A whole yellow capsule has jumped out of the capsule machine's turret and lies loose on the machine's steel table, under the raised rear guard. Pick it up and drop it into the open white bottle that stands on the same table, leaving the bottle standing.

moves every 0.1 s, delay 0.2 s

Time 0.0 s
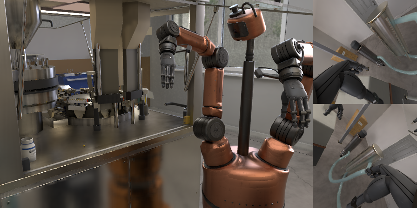C512 R514535502500600499492499400081t513490603i518589604m503590605r489590602e569515569 L597553441500600499507501600081t513510603i518411604m503411605r489410602e653517522

hold
Rm500499500
Ri498500500m500484499r500491501
Ri496500500m500463488r500464495
Ri496500500m501452468r502446473
Ri497500500m502462463r502455456
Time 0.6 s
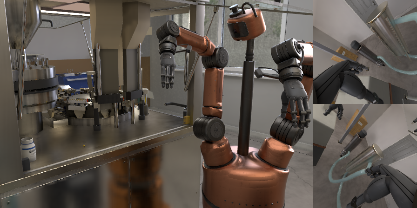C512 R514535501500600499492499400081t513490603i517589604m503586605r489589602e569515569 L597553441500600499507501600081t513510603i518411604m503411605r489410602e653517522

Rm502482471r502477459
hold
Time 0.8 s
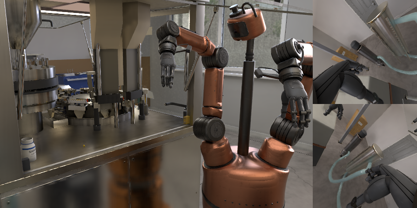C512 R514535502500600499492499400070t513490603i515589604m503555594r489556598e569515569 L597553441500600499507501600081t513510603i518411604m503411605r489410602e653517522

Rm500498494r500500493
Rt500501500i500499500m500500496r500500497
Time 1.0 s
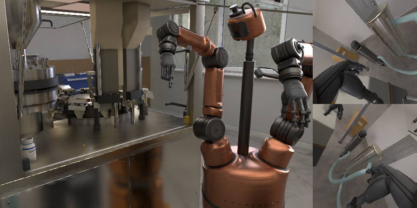C512 R514535502500600499492499400061t513490603i513589604m505537570r491534564e569515569 L597553441500600499507501600081t513510603i518411604m503411605r489410602e653517522

R497502502t500508501i499491500
R492506506500501500500t500512496i499488495
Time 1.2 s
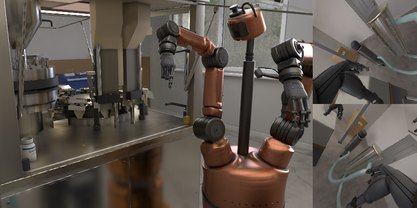C512 R514535502500600499492499400061t513489603i513589604m505536566r491533557e569515569 L597553441500600499507501600081t513510603i518411604m503411605r489410602e653517522

R482512512500504500500t500515490i500485488
R471519519499506499500t500513487i500488487
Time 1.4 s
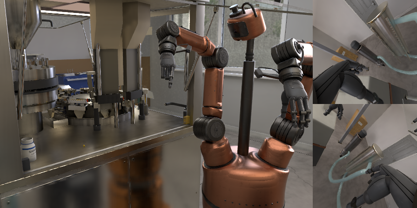C512 R513535502500600499492499400057t513491604i513586604m505537563r491533556e569515569 L597553441500600499507501600081t513510603i518411604m503411605r489410602e653517522

R463524524499508499500t500511489i501490491
R460525527499510499500t501511494i501490497
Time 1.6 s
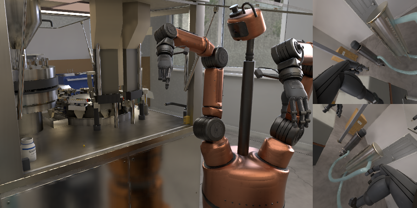C512 R510538504500600499490499401042t513502601i512575600m505537563r491533556e569515570 L597553441500600499507501600081t513510603i518411604m503411605r489410602e653517522

R459524528500511499500t501511498i502489500e490498495
R459523527500511499500t501510499i500495500e487498492
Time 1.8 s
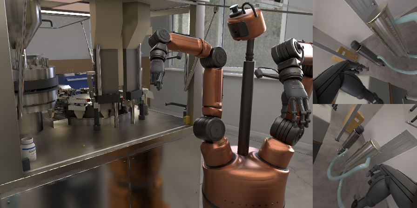C512 R502543509501600498484498401031t513509593i513568592m505537563r491533556e567515571 L597553441500600499507501600081t513510603i518411604m503411605r489410602e653517522

R458524528499512499500t500502500i500495500
R459523528499513499500
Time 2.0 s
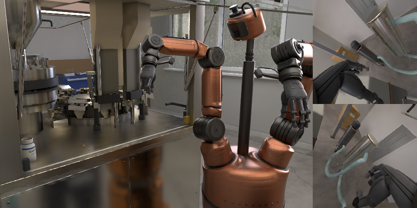C512 R494548515502600498476498403022t514515591i514562592m505537563r491533556e564515570 L596553441500600499507501600081t513510603i518411604m503411605r489410602e653517522

R459522528499514499500t500498500
R460522527499514499500t500502500
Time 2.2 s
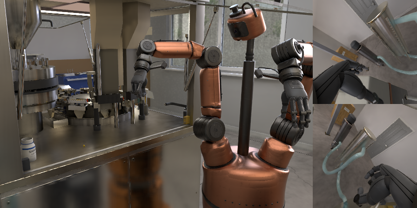C512 R484553521503600497468498405016t514520590i514559592m505537563r491533556e561515568 L597553441500600499507501600081t513510603i518411604m503411605r489410602e653517522

R459523527499514499500t500503500i500499500
R458523528499514499500t500500499i500499500
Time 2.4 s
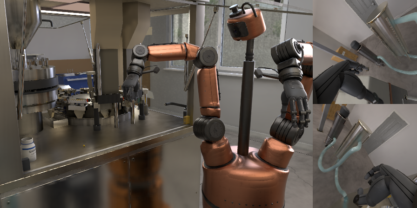C512 R476558527503600496458497409017t514518591i514557592m505537563r491533556e556515567 L596553441500600499507501600081t513510603i518411604m503411605r489410602e653517522

R459523528499515498500t500503499i501495499m500500499r500501499
R460523528499515498500t500501500i500499500m500500499r500501500
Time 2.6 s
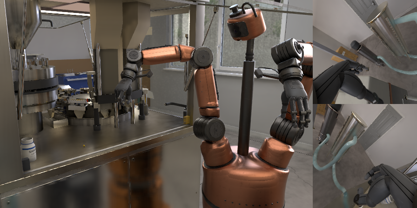C512 R467563533504600494449497414015t514520591i514557592m505537563r491533556e551515566 L597553441500600499507501600081t513510603i518411604m503411605r489410602e653517522

R460525528499515499500t500503500i500497499r500500499
R460526527499515499500t500501500i499502500m500500501r500500501
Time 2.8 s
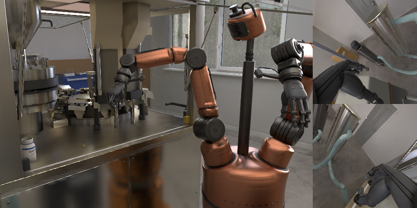C512 R458568539505600493440497420014t514520590i514556592m505537562r491534555e544516563 L596553441500600499507501600081t513510603i518411604m503411605r489410602e653517522

R460528526499516498500i500502500m500500501
R461529526499516499500
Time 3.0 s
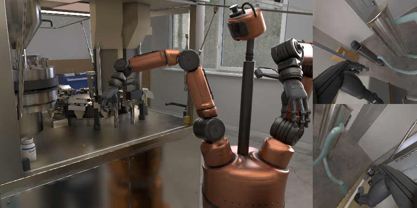C512 R449574545505600492431497427012t514522590i515555591m505537562r491534555e536518561 L596553441500600499507501600081t513510603i518411604m503411605r489410602e653517522

R462530525499515499500
R463532524499514499500
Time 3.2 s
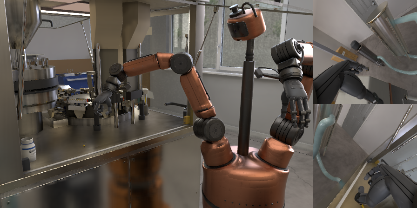C512 R441580551506599490423498436011t514522590i514556591m505537562r491534556e528521558 L596553441500600499507501600081t513510603i518411604m503411605r489410602e653517522

R465535523499514499500
R467538521499514499500e466527500
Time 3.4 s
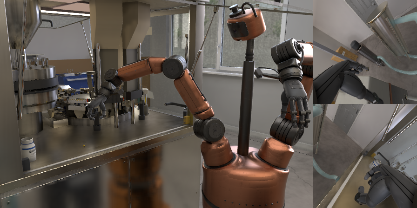C512 R433586557506599489417498445012t514522590i515557591m505537563r491534556e520525555 L596553441500600499507501600081t513510603i518411604m503411605r489410602e653517522

R471538519499512499500
R476535515499510499500
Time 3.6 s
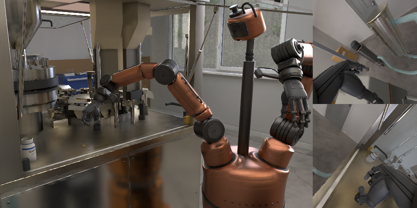C512 R425593562506599487411499454012t514522590i515557591m505537563r491534556e511531553 L596553441500600499507501600081t513510603i518411604m503411605r489410602e653517522

R483528509499507500500
R490519505500504500500
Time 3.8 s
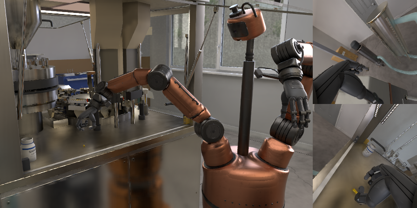C512 R418602566505599486407500462012t514522590i515557591m505537563r491534556e505537554 L596553441500600499507501600081t513510603i518411604m503411605r489410602e653517522

R495509503
R499503501500501500500
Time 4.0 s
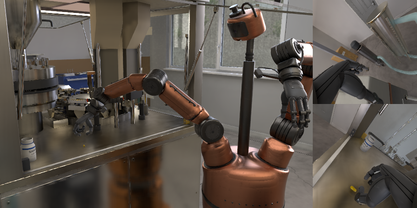C512 R414609568505599485405500467012t514522590i515557591m505537563r491534556e500542555 L596553441500600499507501600081t513510603i518411604m503411605r489410602e653517522

hold
hold
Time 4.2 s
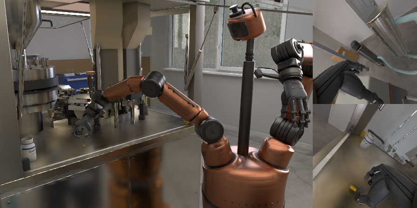C512 R413611569505599485405500469012t514522590i515557591m505537563r491534556e499543555 L596553441500600499507501600081t513510603i518411604m503411605r489410602e653517522

hold
hold
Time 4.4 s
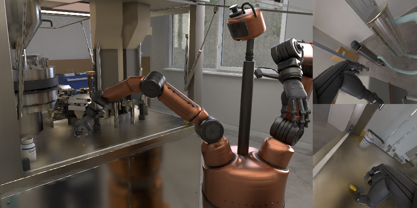C512 R413611569505599485405500469012t514522590i515557591m505537563r491534556e499543555 L596553441500600499507501600081t513510603i518411604m503411605r489410602e653517522

R501505500
R502511500
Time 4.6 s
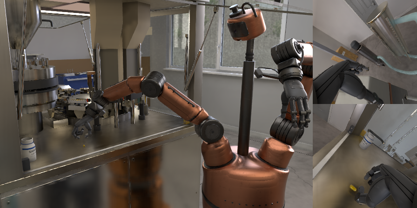C512 R413611569505599485405500469012t514522590i515557591m505537563r491534556e499543555 L596553441500600499507501600081t513510603i518411604m503411605r489410602e653517522

R503516500
R503518499
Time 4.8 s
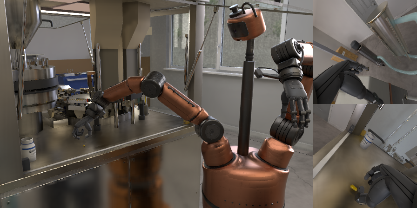C512 R413613569505599485405500469012t514522590i515557591m505537563r491534556e499543555 L596553441500600499507501600081t513510603i518411604m503411605r489410602e653517522

R502517500
R501515500
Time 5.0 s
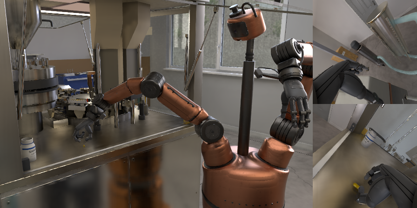C512 R414616569505599485405500469012t514522590i515557591m505537563r491534556e498544555 L596553441500600499507501600081t513510603i518411604m503411605r489410602e653517522

R501510500
R501506500
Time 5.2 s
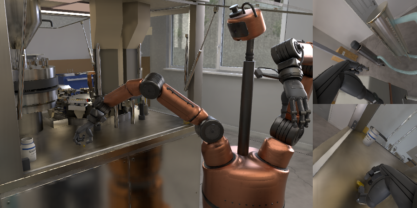C512 R414620569505599485405500469012t514522590i515557591m505537563r491534556e498545555 L596553441500600499507501600081t513510603i518411604m503411605r489410602e653517522

hold
Rt501500501
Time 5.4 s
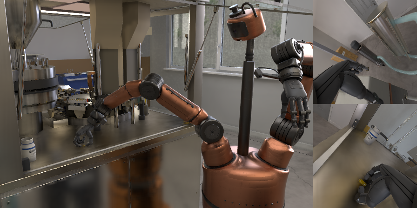C512 R414622568505599485405500469012t514522590i515556591m505537563r491534556e497546555 L596553441500600499507501600081t513510603i518411604m503411605r489410602e653517522

hold
Ri499500501
R500502500t501504501i500496501
hold
R500502500i500495500
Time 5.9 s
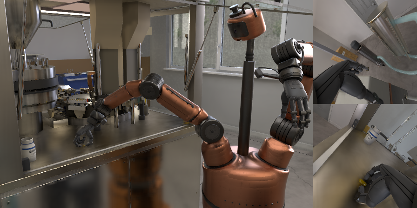C512 R414622569505599485405500469011t514523590i515557591m505537563r491534556e497546555 L597553441500600499507501600081t513510603i518411604m503411605r489410602e653517522

Rt500502500i501495500
Rt500502500i501495500
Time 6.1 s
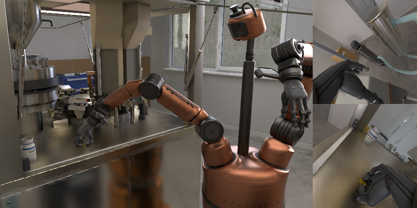C512 R414622568505599485405500469008t515525590i515554591m505537563r491534556e497546555 L597553441500600499507501600081t513510603i518411604m503411605r489410602e653517522

Ri501495500
Rt499497500i500496500
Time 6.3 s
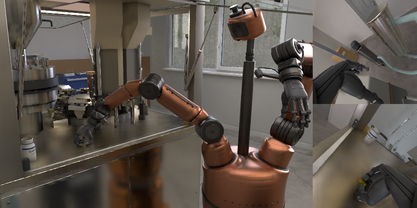C512 R414622569505599485405500469005t515526590i515552591m505537563r491534556e497546555 L597553441500600499507501600081t513510603i518411604m503411605r489410602e653517522

Ri500496500
Ri500496501
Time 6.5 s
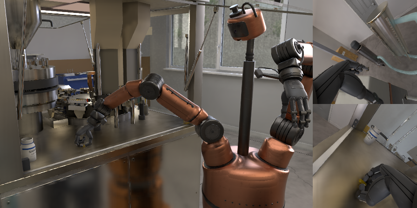C512 R414622568505599485405500469003t515527590i516549591m505537563r491534556e497546555 L597553441500600499507501600081t513510603i518411604m503411605r489410602e653517522

Ri501496501
Rt500501500i500499499r500500499
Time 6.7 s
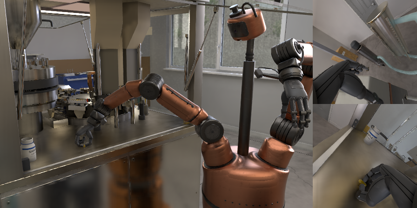C512 R414622568505599485405500469003t515526590i516546591m505537563r491534556e497546555 L597553441500600499507501600081t513510603i518411604m503411605r489410602e653517522

Rt501507498i501496497m500500498r500500498
Rt501511496i501493494m500500497
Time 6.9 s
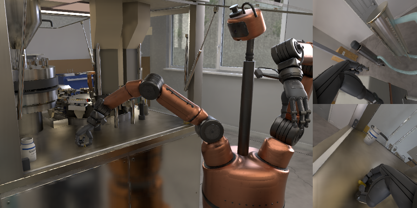C512 R414622568505599485405500469003t514525590i516544591m505537563r491534556e497546555 L597553441500600499507501600081t513510603i518411604m503411605r489410602e653517522

Rt501511496i501492495r500500497
Ri501491495m500500497
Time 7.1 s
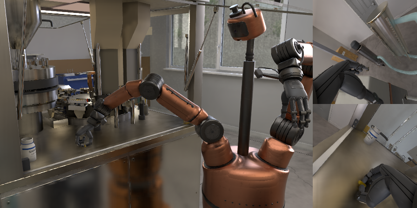C512 R414622568505599485405500469002t514526589i516544591m505537562r491534555e497546555 L597553441500600499507501600081t513510603i518411604m503411605r489410602e653517522

R500500500m500500497r500500498
R500497500t501510496i500491495r500500498
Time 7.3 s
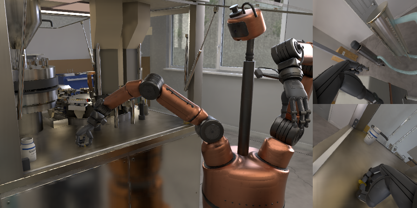C512 R414622568505599485405500469000t515528589i518543590m505537560r491534554e497546555 L597553441500600499507501600081t513510603i518411604m503411605r489410602e653517522

R499492500t502510496m500500497r500500498
R496484497499501501500t502506498i501494497r500500498
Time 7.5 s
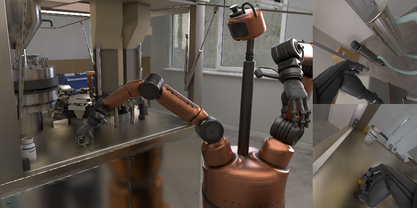C512 R414622568505599485405500469000t514528589i517543590m505537558r491534552e497546555 L597553441500600499507501600081t513510603i518411604m503411605r489410602e653517522

R493478494497503502500t501503499i500496498m500500497r500500498
R489476491494507503500i500496498r500501498
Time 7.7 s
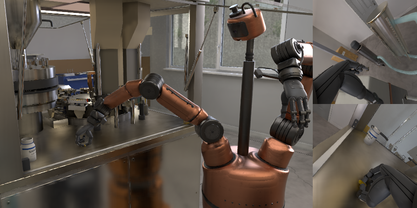C512 R414621568505599485405500469000t514528589i516543591m505537557r491534551e497545555 L596553441500600499507501600081t513510603i518411604m503411605r489410602e653517522

R485477488491511503500m500500498r500501498
R482479485490513504500m500501498r500501498
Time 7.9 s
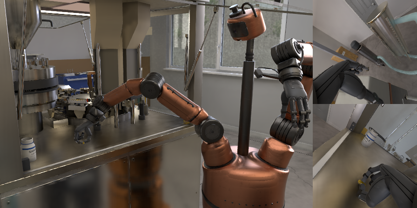C512 R413616567503599483404498471000t515528590i518543591m505537555r491534550e498544554 L596553441500600499507501600081t513510603i518411604m503411605r489410602e653517522

R480480484489514505500
R478481483489514505500
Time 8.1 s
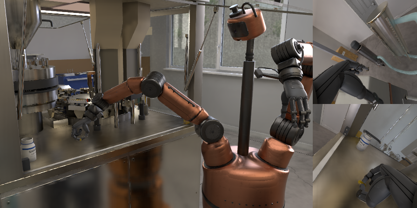C512 R410612565501598479403496477000t515527590i516543592m505537554r491535549e499543554 L596553441500600499507501600081t513510603i518411604m503411605r489410602e653517522

R477483482489513505500
R476486481489514505500
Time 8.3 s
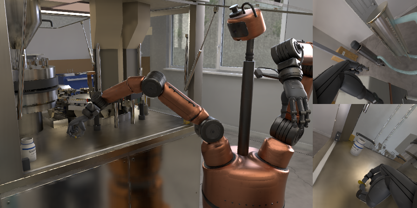C512 R405607561493595469401490490000t515527590i516543592m505538553r491535548e499543553 L596553441500600499507501600081t513510603i518411604m503411605r489410602e653517522

R475486480490514505500
R475487479490514504500
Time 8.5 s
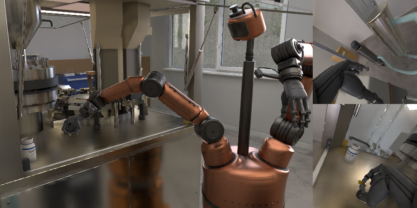C512 R400603557487592463401486501000t515527590i516543592m505538553r491535548e499543552 L596553441500600499507501600081t513510603i518411604m503411605r489410602e653517522

R475489479489513504500
R475491480489514505500
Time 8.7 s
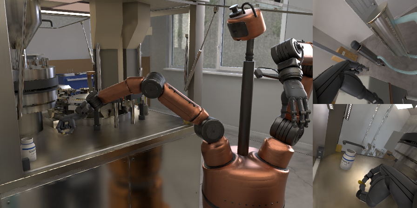C512 R394600552479588458402483512000t515527590i516543592m505538553r491535547e498544550 L596553441500600499507501600081t513510603i518411604m503411605r489410602e653517522

R475492480489514505500
R476492480489514505500
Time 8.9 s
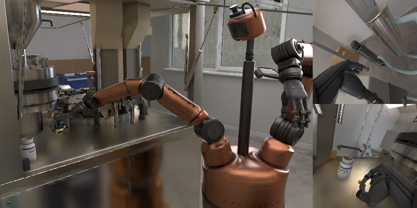C512 R388597548472584453405482523000t515527590i516543592m505538553r491535547e497546548 L596553441500600499507501600081t513510603i518411604m503411605r489410602e653517522

R476494480489514505500
R476496481490513505500
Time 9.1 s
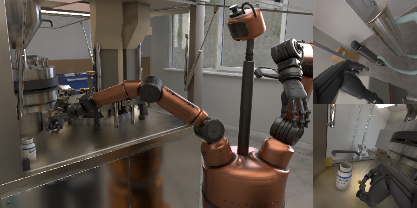C512 R383595543464579450408480535000t515527590i516543592m505538553r491535547e496548546 L596553441500600499507501600081t513510603i518411604m503411605r489410602e653517522

R477498482490513505500
R478499483492511504500
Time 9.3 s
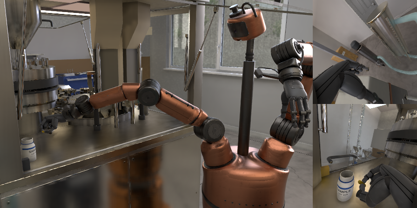C512 R377594539456573448413481546000t515527590i516543592m505538553r491535547e494551543 L596553441500600499507501600081t513510603i518411604m503411605r489410602e653517522

R480500484494508503500
R485500488
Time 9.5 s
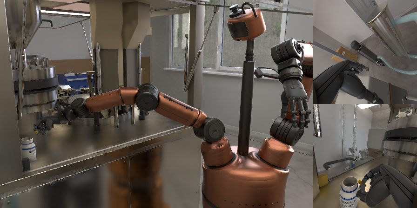C512 R372593535449567447419481555000t515527590i516543592m505538553r491535547e492556539 L596553441500600499507501600081t513510603i518411604m503411605r489410602e653517522

R491500492
R496500497499501500500
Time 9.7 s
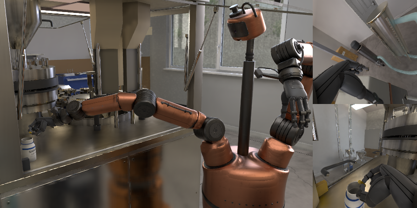C512 R367593531444564447422482561000t515527590i516543592m505538553r491535547e489563536 L596553441500600499507501600081t513510603i518411604m503411605r489410602e653517522

hold
hold
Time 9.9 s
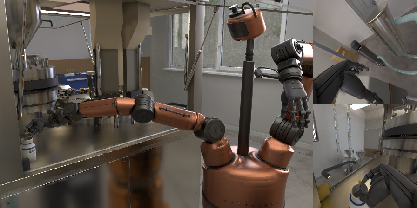C512 R365593529443563447423482561000t515527590i516543592m505538553r491535547e488567535 L596553441500600499507501600081t513510603i518411604m503411605r489410602e653517522

hold
hold
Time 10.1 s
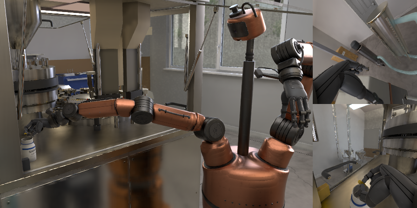C512 R365593529443563447423483562000t515527590i516543592m505538553r491535547e487568535 L596553441500600499507501600081t513510603i518411604m503411605r489410602e653517522

hold
R500499501
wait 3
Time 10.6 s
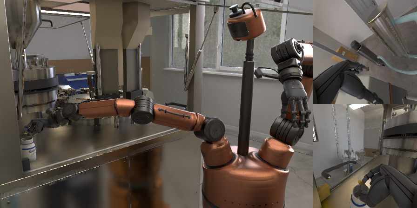C512 R365593529443563447423483562000t515527590i516543592m505538553r491535547e487568535 L596553441500600499507501600081t513510603i518411604m503411605r489410602e653517522

R501500499t500502499i500498499
R501500498t500500501i500499500
Rt500498500i500502500
Rt500496500i500504500
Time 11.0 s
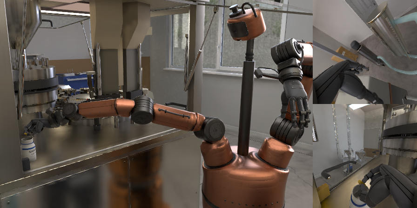C512 R365593529443563447423483562001t514527590i516543592m505538553r491535547e487568535 L596553441500600499507501600081t513510603i518411604m503411605r489410602e653517522

Rt500491499i499515499m500500502r500499502
Rt498481502i497523499m500499506r500499504
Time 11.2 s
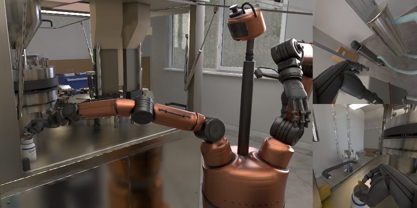C512 R365593529443563447423483562002t514526591i516544592m505538553r491535547e487568535 L596553441500600499507501600081t513510603i518411604m503411605r489410602e653517522

Rt497486501i497521500m500498506r500498505
R500498500t498492500m500499506r500499505
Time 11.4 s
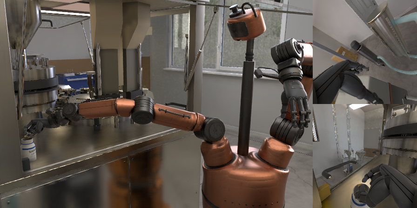C512 R365593529443563447423483562007t514523590i516548592m505538553r491535548e487568535 L596553441500600499507501600081t513510603i518411604m503411605r489410602e653517522

R501494500m500500504r500500504
R503489499t501500499i500501500m500500503
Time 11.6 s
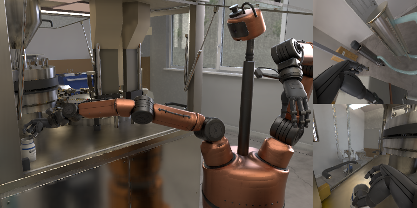C512 R365593529443563447423483562027t513511592i514564591m505537557r491534551e487568535 L596553441500600499507501600081t513510603i518411604m503411605r489410602e653517522

R510481497m500500502r500500502
R518474493
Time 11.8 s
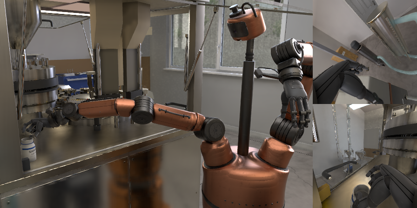C512 R365592529443563447423483562030t512510591i513569592m505536560r491533554e488568535 L596553441500600499507501600081t513510603i518411604m503411605r489410602e653517522

R528473489
R536477486
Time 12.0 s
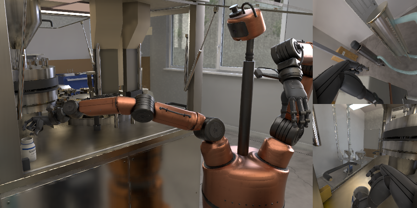C512 R366589528443563447424483562030t513510591i513569592m505536562r491534555e489564534 L596553441500600499507501600081t513510603i518411604m503411605r489410602e653517522

R542482484
R542487485
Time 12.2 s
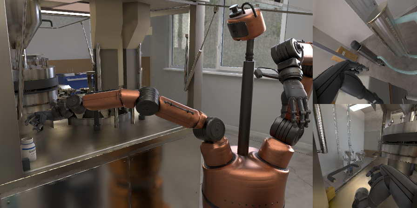C512 R372583526443563447424483562030t513510591i513569592m505536562r491533555e494555531 L596553441500600499507501600081t513510603i518411604m503411605r489410602e653517522

R532493489
R520497493501499500500
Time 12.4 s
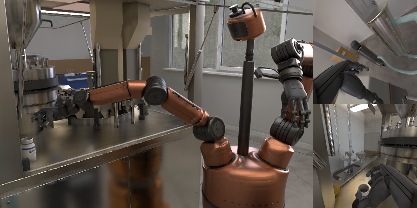C512 R381579522443562447424483562030t513510591i513569592m505536562r491533555e503544530 L596553441500600499507501600081t513510603i518411604m503411605r489410602e653517522

R509500497
hold
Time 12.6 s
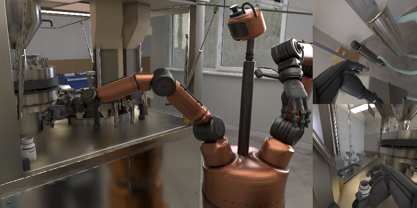C512 R388577520443562447424483562030t513510591i513569592m505536562r491533555e509537532 L597553441500600499507501600081t513510603i518411604m503411605r489410602e653517522

hold
hold
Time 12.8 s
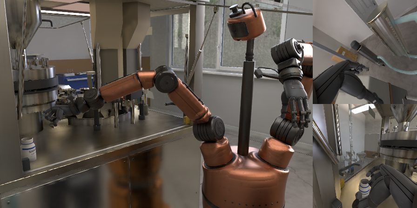C512 R391577519443563447423482562030t513510591i513569592m505536562r491533555e511535533 L596553441500600499507501600081t513510603i518411604m503411605r489410602e653517522

hold
hold
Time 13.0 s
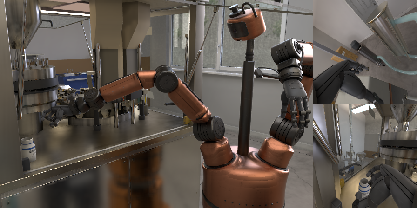C512 R391577519443563447423482562030t513510591i513569592m505536562r491533555e511535533 L596553441500600499507501600081t513510603i518411604m503411605r489410602e653517522

hold
hold
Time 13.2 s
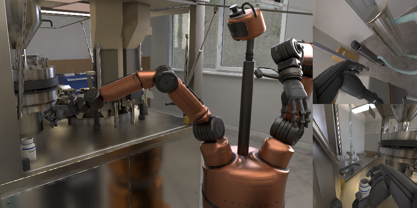C512 R391577519443563447423482562030t513510591i513569592m505536562r491533555e511535533 L596553441500600499507501600081t513510603i518411604m503411605r489410602e653517522

hold
hold
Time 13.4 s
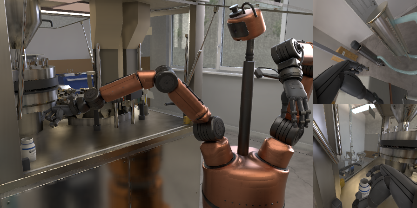C512 R391577519443563447423482562030t513510591i513569592m505536562r491533555e511535533 L596553441500600499507501600081t513510603i518411604m503411605r489410602e653517522

hold
hold
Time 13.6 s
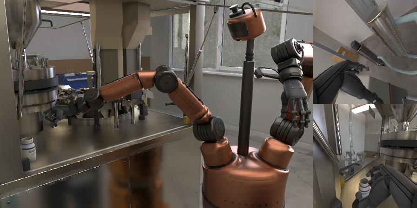C512 R391577519443563447423482562030t513510591i513569592m505536562r491533555e511535533 L596553441500600499507501600081t513510603i518411604m503411605r489410602e653517522

done
